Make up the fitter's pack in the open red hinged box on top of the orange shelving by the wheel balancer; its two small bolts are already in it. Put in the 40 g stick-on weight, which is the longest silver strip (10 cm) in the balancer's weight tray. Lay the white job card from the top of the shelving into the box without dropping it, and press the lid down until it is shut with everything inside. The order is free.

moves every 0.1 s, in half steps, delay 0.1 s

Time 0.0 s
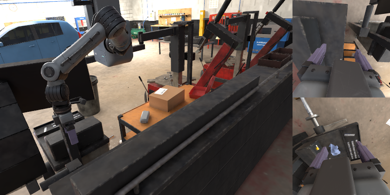C526 R243647570500600500444500583094e328596600 L406621416500600500444500583094e463509442

hold
R499500506 B500500502
R501500516500502500500 B500499506
R502500528500506500500 B500498511
R503500535500506500500 B500498514
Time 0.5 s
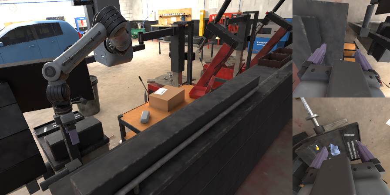C526 R243647571500600500444500583094e328597600 L408621416500600500443500582094e465509443

R502500537500506500500 B500498516
R501500534500506500500 B500498515
R502500528500504500500 B500498512
R500500518 B500498507
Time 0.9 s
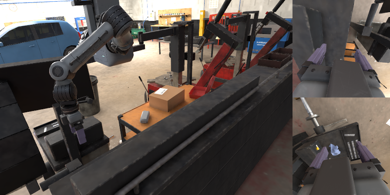C526 R243647570500600500444500583094e328599600 L415621416500600500439500580094e469509445

R499500506500502500500
hold
hold
hold
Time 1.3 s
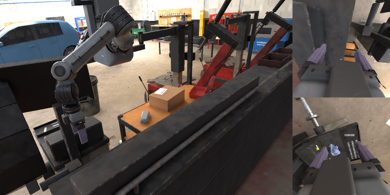C526 R243647570500600500444500583094e328600600 L416621416500600500439500579094e471509446

R502506501500508500500
R506516501500518500492
R513530502500532500500
R517540502500544500484
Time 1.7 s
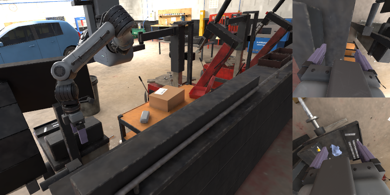C526 R244651571500600500457500590094e329602600 L416621416500600500439500579094e470509445

R521550504500556500500
R522556504500562500489
R523558503500564500500
R523558503500564500493
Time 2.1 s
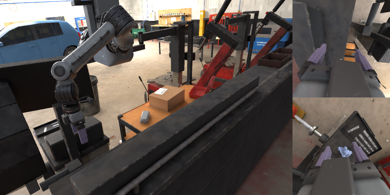C526 R248661571500600500494500600070e332604600 L416621416500600500439500579094e470509446

R522556504500564500500
R522556504500564500492
R522558504500564500500
R525558504500562500493
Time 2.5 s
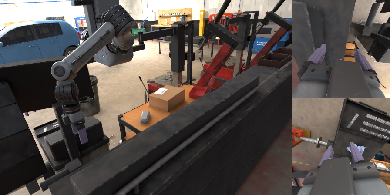C526 R254675572500600499548501588055e337607596 L416621416500600500439500579094e470509446

R523556503502564501500
R523554503502562501494
R521550504500558500500
R518546504500552500500
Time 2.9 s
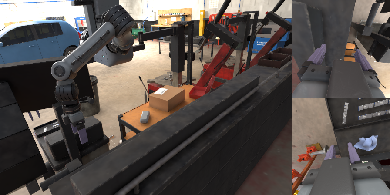C526 R258686573500600500580500561042e339606592 L416621416500600500439500579094e470509446

R513532502500536500500
R509520500500522500500
R503508499500510500500
R500502500500502500497
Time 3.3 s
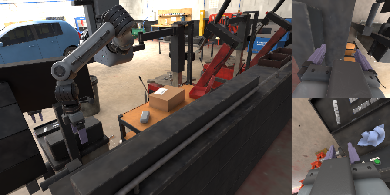C526 R261692574500600500592500539042e339605590 L416621416500600500439500579094e470509446

hold
hold
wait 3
R501500503 B500500501
R500500504 B500500502
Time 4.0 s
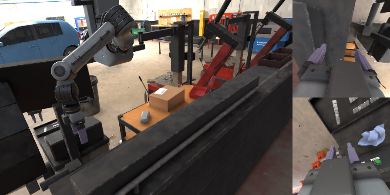C526 R261692574500600500592500539039e339605590 L416621416500600500439500579094e471509446

R501500507500502500500 B500499503
R500500509 B500499504
R499500511500502500500 B500499504
R501500512500502500500 B500499505
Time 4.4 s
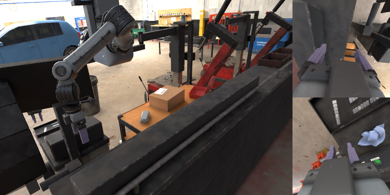C526 R261692574500600500592500539039e339606589 L417621416500600500438500579094e472509446

R502500514500502500500 B500499506
R503500517500504500500 B500499508
R501500516500504500500 B500499508
R500500518500504500500 B500499509
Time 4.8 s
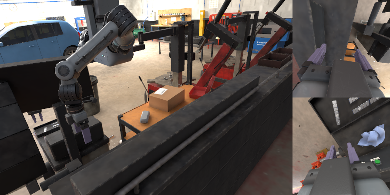C526 R261692574500600500592500539039e340607589 L420621416500600500436500577094e474509448

R502500523500504500500 B500499510
R504500524500504500500 B500498511
R501500525500504500500 B500498512
R500500527500506500500 B500498512
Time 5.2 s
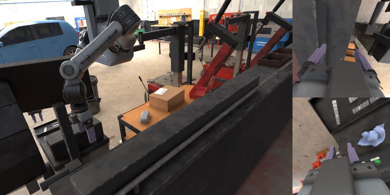C526 R261692574500600500592500539039e340609589 L425621416500600500434500575094e478509450

R502500528500506500500 B500498513
R503502530501506498500 B500498514
R502500532500506500500 B500498515
R504500533500506500500 B500498515
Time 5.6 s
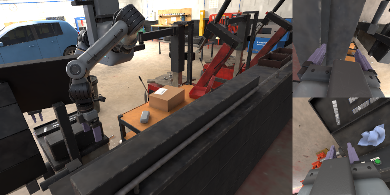C526 R261692574500600500592500538039e340611588 L431621417500600500431500572094e483509452

R505502534500506500500 B500498516
R503500535500506500500 B500497517
R502500537500506500500 B500497518
R502500541502508501500 B500497518
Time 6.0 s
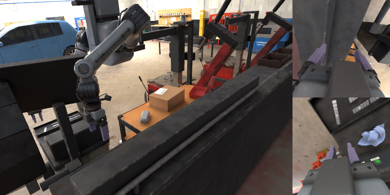C526 R261692574500600499592500539039e341613588 L438621418500600500427500569094e489509456

R502500541500508500500 B500497519
R504500542500508500500 B501497520
R503500544500508500500 B501497520
R504500542500508500500 B500497520
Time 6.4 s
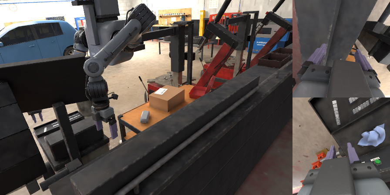C526 R261692574500600500592500539039e341616587 L447621419500600500423500564094e495509461

R505500545500508500500 B500497521
R505500547501508498500 B500497522
R504500547501510498500 B500497522
R503500548500510500500 B500497522
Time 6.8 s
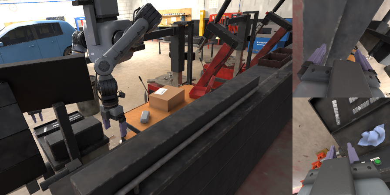C526 R261692574500600500592500539039e341618587 L457621422500600500419500559094e502509466

R505500549500508500500 B500497523
R505500549500508500500 B500496524
R504500551502510501500 B500496524
R503500553500510500500 B500496524
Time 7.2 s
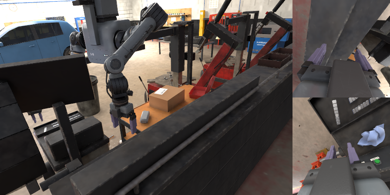C526 R261692574500600500592500539039e342620586 L467621425500600500415500553094e509509473

R505500552500510500500 B500497524
R504500551500510500500 B500497524
R505502552500510500500 B500496524
R503500553500510500500 B500496525
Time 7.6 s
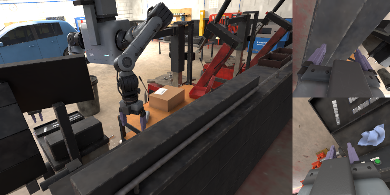C526 R261692574500600500592500539039e342621586 L476621429500600500412500548094e514509478

R505500554500510500500 B500496525
R505500552500510500500 B501496525
R505500554500510500500 B501496525
R503500553500510500500 B500497525
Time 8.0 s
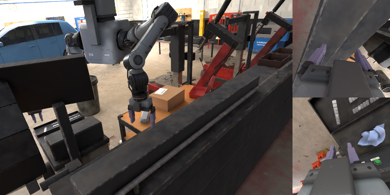C526 R261692574500600499592500539039e342623584 L487621434500600500408500540094e522509488

R505502554503510499500 B500497525
R506502555503510499500 B500496525
R503498553500510500500 B500496525
R505500554500510500500 B500496525
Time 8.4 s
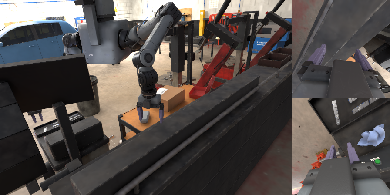C526 R261692574500600500592500539039e342624583 L496621440500600500406500534094e526509494

R505502552500510500500 B500496524
R504500551500510500500 B500496524
R503498553500510500500 B500497524
R505500552500510500500 B500497524
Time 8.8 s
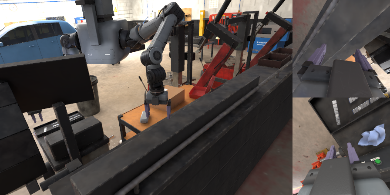C526 R261692574500600500592500539039e343624581 L505621446500600500404500527094e531509503

R506502550500508500500 B500497524
R505500549500508500500 B500496524
R505500549500510500500 B500496523
R503500548500510500500 B500497523
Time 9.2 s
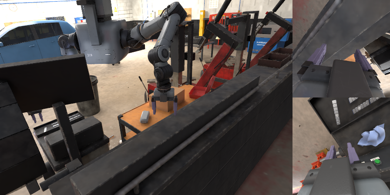C526 R261692574500600500592500539039e344625579 L513621453500600500402500519094e535509512

R503500548500508500500 B501497522
R504500547500508500500 B501497522
R503500544500508500500 B500497521
R505500545502508501500 B500497521
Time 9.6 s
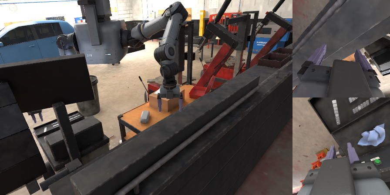C526 R261692573500600499592500539039e344626575 L522621461500600500401500512094e540509522

R505500545502508501500 B500497520
R502500541500508500500 B500497520
R502500541501508498500 B500497519
R503500539501508498500 B500497518
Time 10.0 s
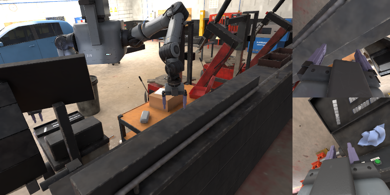C526 R261692573500600500592501539039e344626573 L527621467500600500400500506094e541509528

R503500539500508500500 B500497518
R505500536500506500500 B500497517
R504500533500506500500 B500498516
R501500534500506500500 B500498516
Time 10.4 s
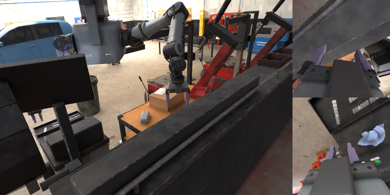C526 R261692574500600500592500539039e344626571 L533621474500600500400500500094e543509536

R502500532500506500500 B500498516
R501500530500506500500 B500498514
R502500528500506500500 B500498513
R503500526500506500500 B500498513
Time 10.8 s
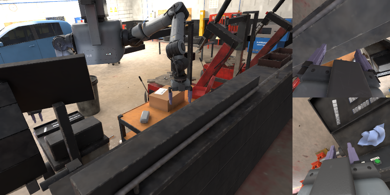C526 R261692574500600500592500539039e344626568 L537621480500600500400500496094e545509542

R503500526 B500498512
R501500525502504501500 B500498511
R502500523502504501500 B500498510
R502500519500504500500 B500499509
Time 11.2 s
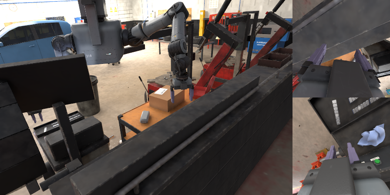C526 R261692573500600500592500539039e344626567 L540621484500600500400500492094e545509547

R502502519 B500499509
R501502516500502500500 B500499508
R500500513500504500500 B500499507
R501500512 B500499506
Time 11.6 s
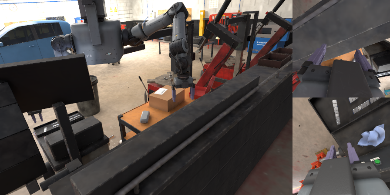C526 R261692573500600500592500539039e344626565 L542621487500600500401500490094e546509550

R502500510500502500500 B500499505
R500500509 B500499504
R501500507500502500500
B500500502
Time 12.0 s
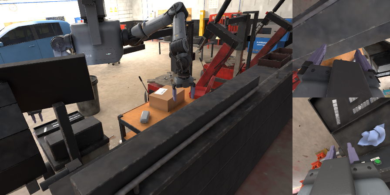C526 R261692573500600500592500539039e344626565 L543621489500600500401500488094e546509552

R501500503
hold
hold
hold
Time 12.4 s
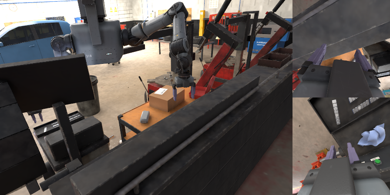C526 R261692573500600500592500539039e344626564 L543621489500600500401500488094e546509552

R496508507
R492518516500500500497
R486534529
R481550542
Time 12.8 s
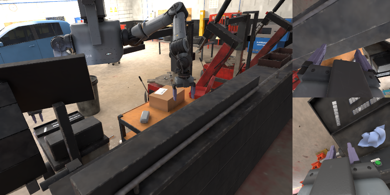C526 R260695576500600500592500539039e342626561 L543621489500600500401500488094e546509552

R479564552
R476570557502500501491
R475574559
R476574557
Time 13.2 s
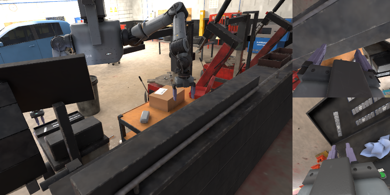C526 R255710587501600500592500539030e329623559 L543621489500600500401500488094e546509552

R479576547
R484574532
R491558518
R498540508
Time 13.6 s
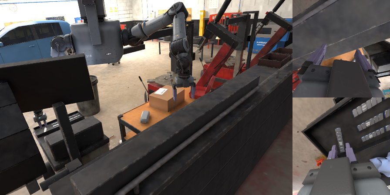C526 R251726596501600500592499539030e316619568 L543621489500600500401500488094e546509552

R499528502
R499520502
R499510502
hold
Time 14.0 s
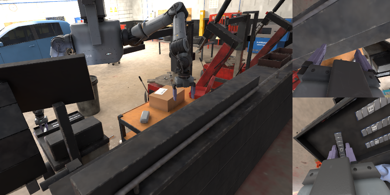C526 R251731596500600500592500539028e313617570 L543621489500600500401500488094e546509552

hold
R501504503
R501502503500500500472
hold
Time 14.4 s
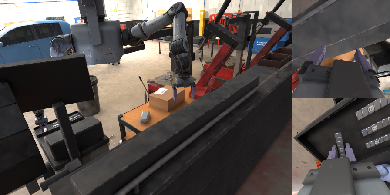C526 R251731596500600500592500539029e313617570 L543621489500600500401500488094e546509552

R499502502
hold
hold
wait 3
R502492501
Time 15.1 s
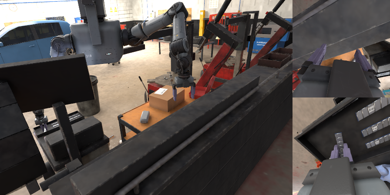C526 R251731597500600500592500539017e313617570 L543621489500600500401500488094e546509552

R502476501500498500500
R502452501500492500500
R503432499501490498500
R507416490501488498500
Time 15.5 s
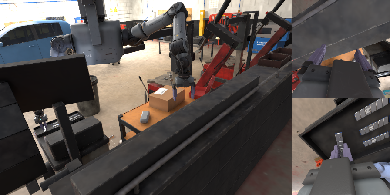C526 R251724597500600500591500542017e321621565 L543621489500600500401500488094e546509552

R510406480500484500500
R520410465500480500500
R526418453498476499500
R535428439499474497500
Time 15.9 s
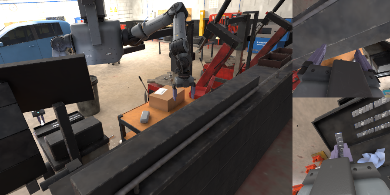C526 R254704591499600501584500554017e336625563 L543621489500600500401500488094e546509552

R540434433501474498500
R542440429498474499500
R543444427498474499500
R541442427498474499500
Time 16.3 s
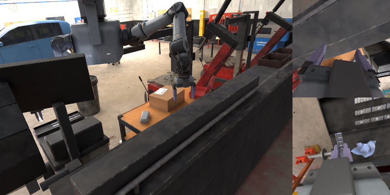C526 R262690577499600500572500569017e351627570 L543621489500600500401500488094e546509552

R542444429499474497500
R539448435499476497500
R535456444500480500500
R525470459500486500500
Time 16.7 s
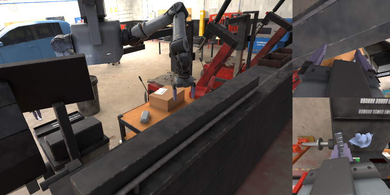C526 R270679563500600500560500580017e356626578 L543621489500600500401500488094e546509552

R516482477499490497500
R505490489
R502496496
hold
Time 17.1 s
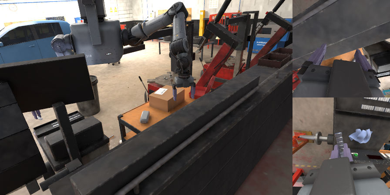C526 R274674557500600500553500585017e357625582 L543621489500600500401500488094e546509552

hold
B499501500
B498505502
B495510504
B493515506
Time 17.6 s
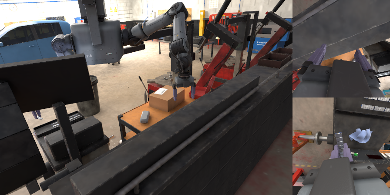C526 R275674557500600500553500585017e359625583 L545621491500600500401500488094e548509554

B490519508
B487524510
B485529512
B483534513
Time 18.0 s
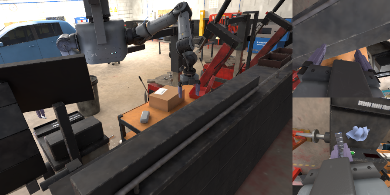C526 R283674559500600500551500586017e365625587 L554621498500600500401500485094e555509561

B481538515
B478542517
B476545519
B474549520
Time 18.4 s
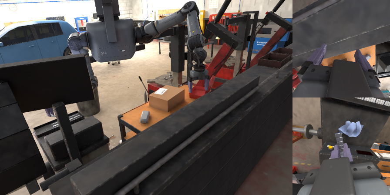C526 R300674564500600500547500588017e380625595 L573621515500600500402500481094e571509578

B473552521
B471555522
B470557523
B469559524
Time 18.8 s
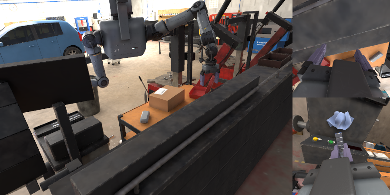C526 R325674573500600500541500591017e406625612 L602621545500600500404500474094e598509610

B468561525
B467563526
B466564526
B466565526
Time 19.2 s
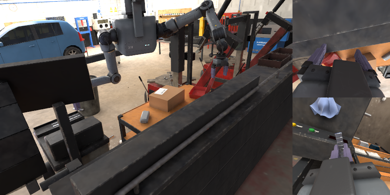C526 R348674582500600500534500594017e424625625 L626621573500600500406500467094e615509634

B466565526
B465565526
B465564526
B467563526
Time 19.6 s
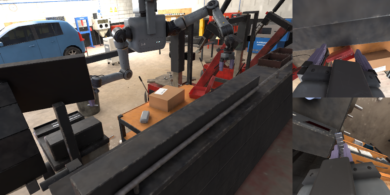C526 R375674596500600500527500596017e447625645 L653620609500600500408500460094e637509670

B468562525
B468561525
B469558524
B470556523
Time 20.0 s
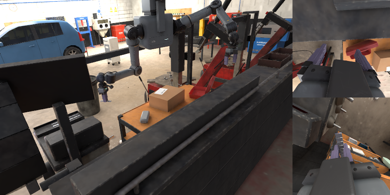C526 R400674612500600500519500598017e468625665 L675620646500600500412500453094e655509705

R499500497 B472553521
B474550520
B476547519
B477544518
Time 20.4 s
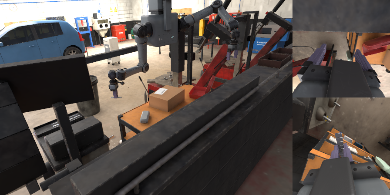C526 R420674626500600500512500599017e484625684 L692621679500600500415500447094e668509737

B479540516
B482535514
B484531513
B486527511
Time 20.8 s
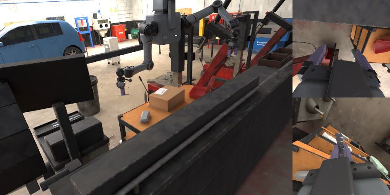C526 R434674638500600500508500600017e495625699 L704621705500600500418500443094e677509761

B489522509
B492517507
B494512505
B496507503
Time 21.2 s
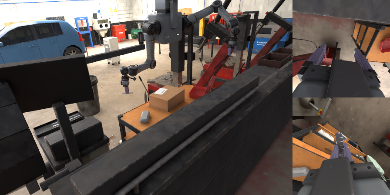C526 R442674645500600500505500600017e502625708 L710621719500600500420500440094e681509775

hold
hold
R510494494500498500500
R524488487497494501500
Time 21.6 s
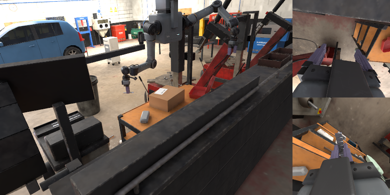C526 R443674646500600500504500600017e503625709 L711621722500600500420500440094e682509777

R547478477495488502500
R567468464494484504500
R581462458494482504500
R589460455492480503500
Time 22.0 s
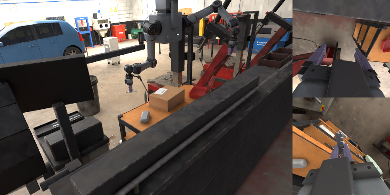C526 R455669640498600497494503600017e502624716 L711621722500600500420500440094e682509777

R594462455490478502500
R597462459490478502500
R599466462492478503500
R602470466492476503500
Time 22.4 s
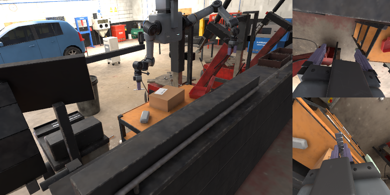C526 R476660631496599490478509597017e496622721 L711621722500600500420500440094e682509777

R605474474496476500500
R608478480499478497500
R612482486500478496500
R614486492502478496500
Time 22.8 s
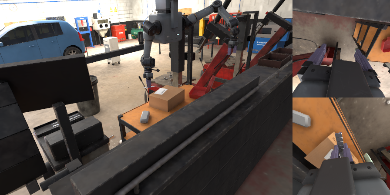C526 R499655626498599487462511592017e487622718 L711621722500600500420500440094e682509777

R613490498502478496500
R611494502500478496500
R614496510503478495500
R613496516502478496500
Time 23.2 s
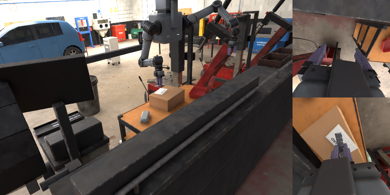C526 R524653626502599488448512584017e484623709 L711621722500600500420500440094e682509777

R609496519502478496500
R607496527502478496500
R609496532502480496500
R607496537503480499500
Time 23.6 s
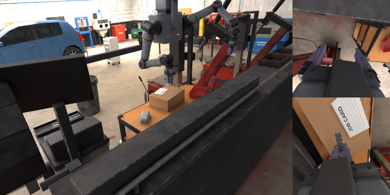C526 R545653631506599489436512576017e486624702 L711621722500600500420500440094e682509777

R604494543503480499500
R600494545503480499500
R598496551503480499500
R598496553502480496500
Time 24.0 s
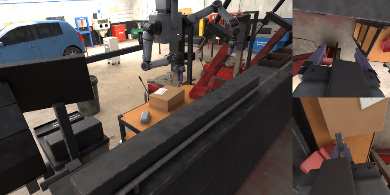C526 R570652641507599492424511564017e495626691 L711621722500600500420500440094e682509777

R598494555502480496500
R596494554503480499500
R590494552503482499500
R580496546503484499500
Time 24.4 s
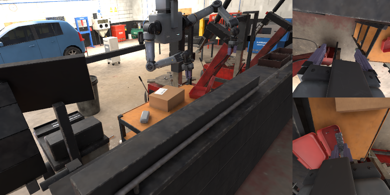C526 R589651652509599494417511554017e505626688 L711621722500600500420500440094e682509777

R556496535503488499500
R534498521
R513500509500498500500
R504500502
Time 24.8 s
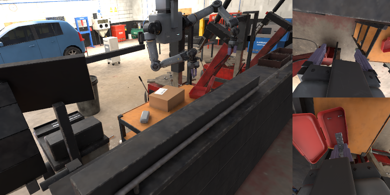C526 R602650661510599497412510547017e515626687 L711621722500600500420500440094e682509777

hold
hold
R504508497
R507520495501500503500
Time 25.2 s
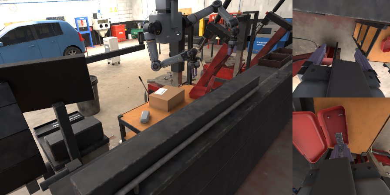C526 R602651660510599496412510546017e515626687 L711621722500600500420500440094e682509777

R513540491
R518556487502500505500
R523572485503500508500
R529582483503500508500
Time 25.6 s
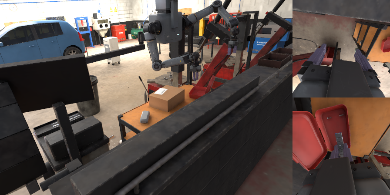C526 R605660658506600498412506547017e518625687 L710621722500600500420500440094e682509777

R524588483503500508500
R521586486502500505500
R513584491501500503500
R509578496
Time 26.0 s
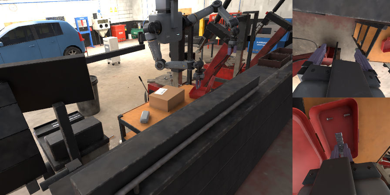C526 R611682655500600500412500547017e527623687 L711621722500600500420500440094e682509777

R504562497
R501544498
R500530500
R500520500500500500515
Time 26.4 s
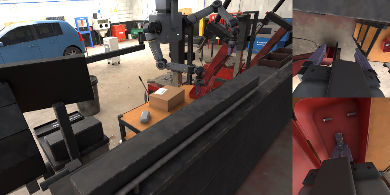C526 R611693654500600500412500547017e529623688 L711621722500600500420500440094e682509777

hold
R500502500
hold
hold
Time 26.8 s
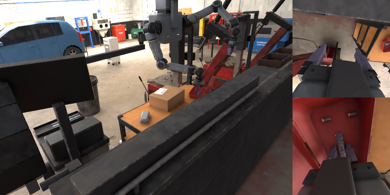C526 R611694654500600500412500547032e529623688 L711621722500600500420500440094e682509777

hold
R500488500
R500474500
R500450500
R497428501499500497507
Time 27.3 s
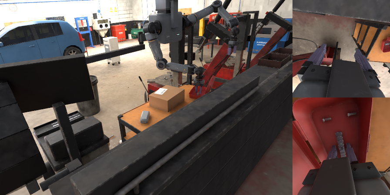C526 R611690654500600500412500547032e528623688 L711621722500600500420500440094e682509777

R493412501498500495500
R485406499497500492513
R474406494496500489500
R456412489496500489520
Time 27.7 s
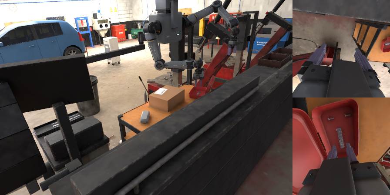C526 R609670654506600498412506546032e521625687 L711621722500600500420500440094e682509777

R436426481494500495500e446508505
R420442476494502499527e443506503
R410464471495502502500
R404480468496500504516
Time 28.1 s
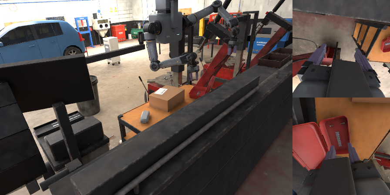C526 R595655650510599494412512547056e508626688 L711621722500600500420500440094e682509777

R402488467496502504500
R402492467495502502505
R401496466495502502500
R401496466496502503506
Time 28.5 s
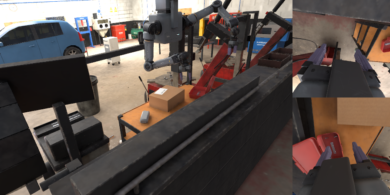C526 R576653644508599490413512547070e496626691 L711621722500600500420500440094e682509777

R402494467496502503500
R402494467494500504506
R401494466494500504500
R401494466496502503506
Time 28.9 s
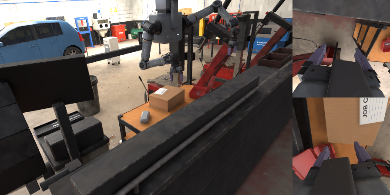C526 R551651636507599486413512547082e484624703 L711621722500600500420500440094e682509777

R402496467496502503500
R404496468494502504505
R410496469
R424496473496502503500
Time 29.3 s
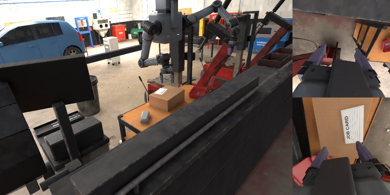C526 R530650628505598483413513548093e486622713 L711621722500600500420500440094e682509777

R447496480496502503500
R466498488
R485500495
hold
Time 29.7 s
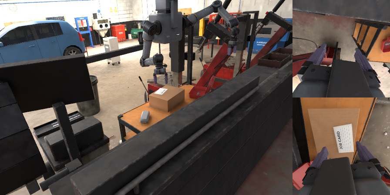C526 R519649625504598482413513548093e488622715 L711621722500600500420500440094e682509777

hold
hold
hold
hold
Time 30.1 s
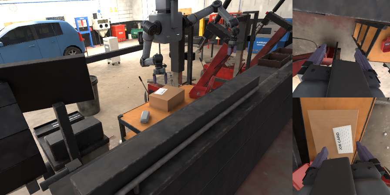C526 R519649625504598481413512548093e488622715 L711621722500600500420500440094e682509777

hold
R500510500503500499493
R501520498508500502500
R501536498516500504500
R498550495521500504500
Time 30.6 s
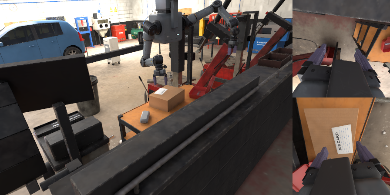C526 R519654624502599488413508549093e489623713 L711621722500600500420500440094e682509777

R499556497521502504500
R499550497516502504500
R497538496510500503500
R500528500
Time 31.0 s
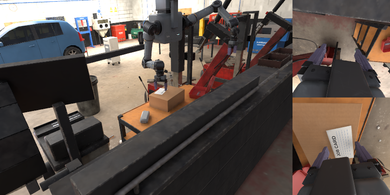C526 R519665624500600500413500550086e493625708 L711621722500600500420500440094e682509777

R500520500
R500514500
R500508500
hold
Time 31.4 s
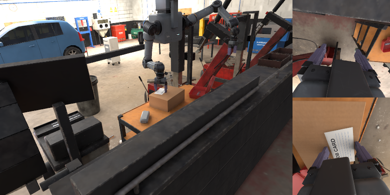C526 R519668624500600500413500550086e494625709 L711621722500600500420500440094e682509777

R500502500500500500494
hold
hold
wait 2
R499502502500500500494
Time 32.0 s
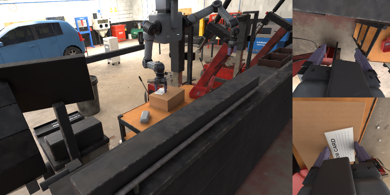C526 R519668624500600500413500550080e494625709 L711621722500600500420500440094e682509777

hold
R500502500500500500494
hold
R500502500500500500494
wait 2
R502492501
R502476501498500499500
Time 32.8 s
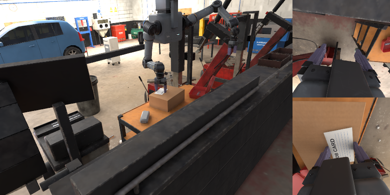C526 R519668624500600500413500550075e494625709 L711621722500600500420500440094e682509777

R513452502487500498500
R528440507480500495500
R556454521487500494500
R581478534
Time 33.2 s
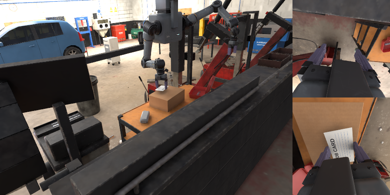C526 R522659624502600492413506550075e490624711 L711621722500600500420500440094e682509777

R595492538500498496500
R596500541501498494500
R600502541501498494500
R600502541503498495500
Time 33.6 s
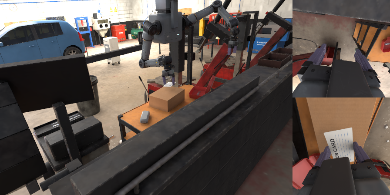C526 R544656634506599490413510549075e485624705 L711621722500600500420500440094e682509777

R599502538503498495500
R600504536502498496500
R599504534503498499500
R599504534504498500500
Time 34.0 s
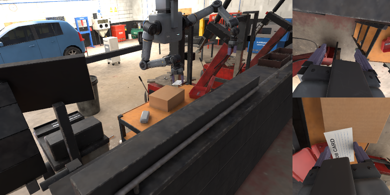C526 R565657642508599491413511548075e491625695 L711621722500600500420500440094e682509777

R601506535504498500500
R602506533504498500500
R600506532504498500500
R598506531504498500500
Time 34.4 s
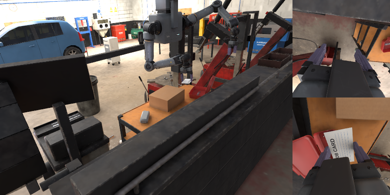C526 R587658650507600495412509547075e506626687 L711621722500600500420500440094e682509777

R591506528
R580504524503500499500
R554502518
R532502512
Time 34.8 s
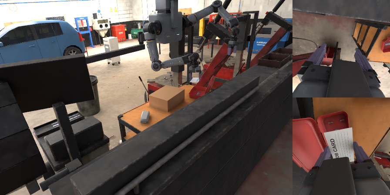C526 R606659656507600497412507547075e520625685 L711621722500600500420500440094e682509777

R513502504
R504500500
hold
R500500500
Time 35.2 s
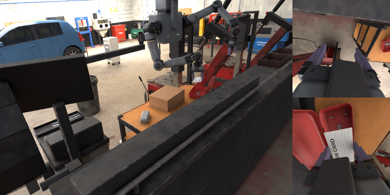C526 R609659656507600497412508547075e521624685 L711621722500600500420500440094e682509777

R500502500502500501500
R501510498
R503522495501500503500
R504542491502500505500
R506562487502500505500
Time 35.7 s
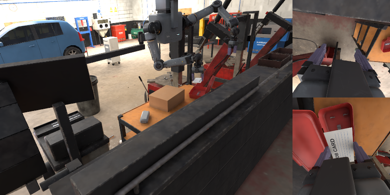C526 R609662656506600498412506547075e522624685 L711621722500600500420500440094e682509777

R504580487501500507500
R504588487501500507500
R504584491
R502576496
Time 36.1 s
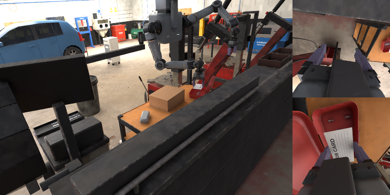C526 R611680653500600500412500547075e527623686 L711621722500600500420500440094e682509777

R500556500
R500536500
R500524500
R500518500502500501514
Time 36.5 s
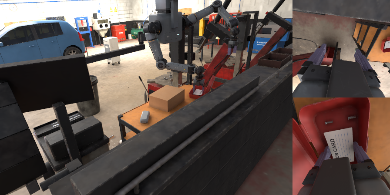C526 R611691653500600499412500547075e528623687 L711621722500600500420500440094e682509777

R500508500502500501512
hold
hold
hold
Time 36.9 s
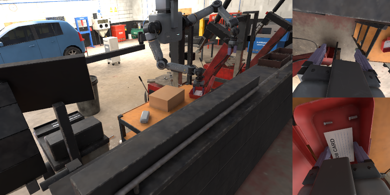C526 R611693653500600500412500547087e529623688 L711621722500600500420500440094e682509777

hold
hold
hold
R500488500
R500472500
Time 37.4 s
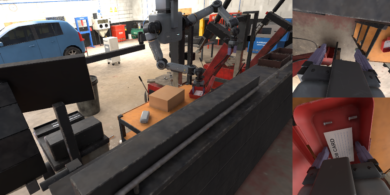C526 R611693653500600500412500547087e529623688 L711621722500600500420500440094e682509777

R500448500500500500497
R500426500498500499500
R503408499499500497500
R505398498498500495500
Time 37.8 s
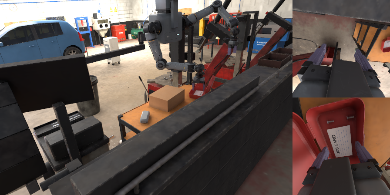C526 R611680653501600499412501547086e526623686 L711621722500600500420500440094e682509777

R505394498498498495464
R506396496498500495460e507496486
R521398486498500495460e523492485
R533406474498500495460
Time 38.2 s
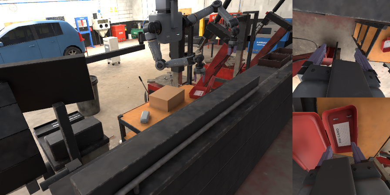C526 R612657652506600498412506547049e528623682 L710621722500600500420500440094e682509777

R553430457
R566456444501500503482
R577480435502500505500
R578496434
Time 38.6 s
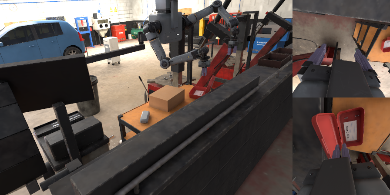C526 R625643642506600498412506547008e544614675 L711621722500600500420500440094e682509777

R572502435501500503500
R563504444501500503492
R546502461
R528502476
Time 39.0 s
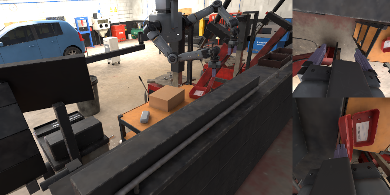C526 R640644629503600499412503547000e559602669 L711621722500600500420500440094e682509777

hold
hold
R500502500
hold
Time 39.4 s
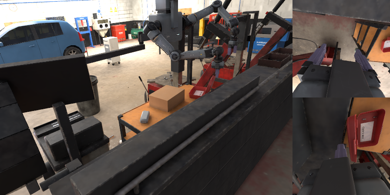C526 R642644627504600499412504547000e560601668 L711621722500600500420500440094e682509777

R501502498
R498512499
R498526499
R497552501499500502500
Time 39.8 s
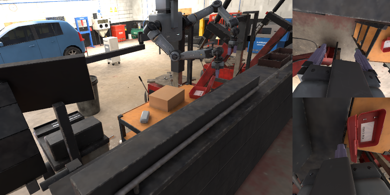C526 R642646627504600499412504547000e560601668 L711621722500600500420500440094e682509777

R494568504
R471552517
R448524528502500501500
R433504536503500504500
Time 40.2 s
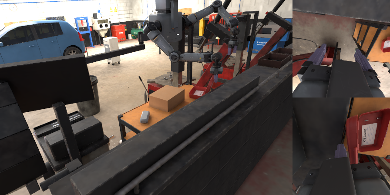C526 R638657629503600498412503547000e554607671 L711620722500600500420500440094e682509777

R429492536
R428492538501500503500
R428500538
R429512539501500503500
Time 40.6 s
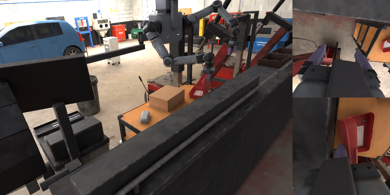C526 R624656636501600499412502547000e543615675 L711621722500600500420500440094e682509777

R432522538
R436534535
R440546531
R449556526
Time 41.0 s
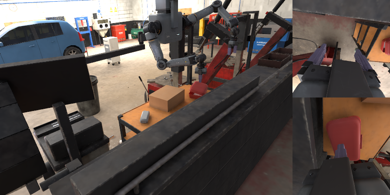C526 R607662645500600499412501547000e524623682 L711621722500600500420500440094e682509777

R457560523
R470552516
R480540508
R491530504
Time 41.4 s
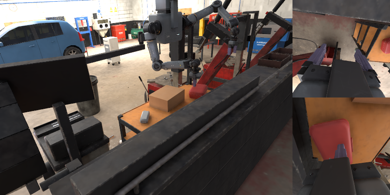C526 R600672649500600500411500547000e518625686 L710621722500600500420500440094e682509777

R496522503
R500510500
hold
hold
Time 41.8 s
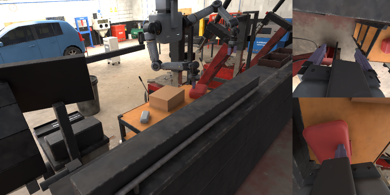C526 R598677650500600500412500547000e516626688 L711621722500600500420500440094e682509777

R500498500
R500486500500500500520
R497462501
R496440503499500497540
R494424504497500492540e486500502
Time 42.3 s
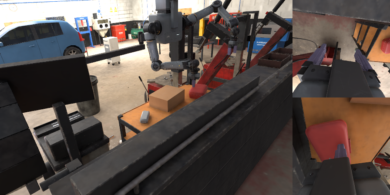C526 R598669650501600500411501547000e515626686 L711621722500600500420500440094e682509777

R491416504495500488540e480502504
R488424505494500490540e480502499
R491436504496500491540
R494454504496500494540
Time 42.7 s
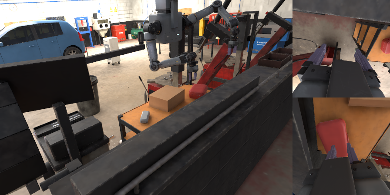C526 R596652651509599496412510546051e512626687 L711621722500600500420500440094e682509777

R495472502497500496540
R497488501499500497529
hold
R502500501
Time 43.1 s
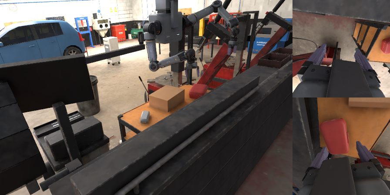C526 R595649651511599494412513546094e511626687 L711621722500600500420500440094e682509777

hold
hold
hold
hold
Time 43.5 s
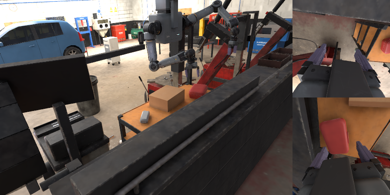C526 R595649651511599494412513546094e511626687 L711621722500600500420500440094e682509777

hold
hold
hold
hold
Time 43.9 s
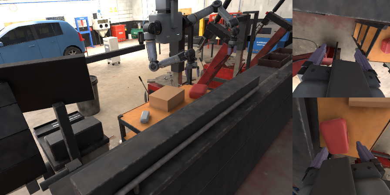C526 R595649651511599494412513546094e511626687 L711621722500600500420500440094e682509777

done
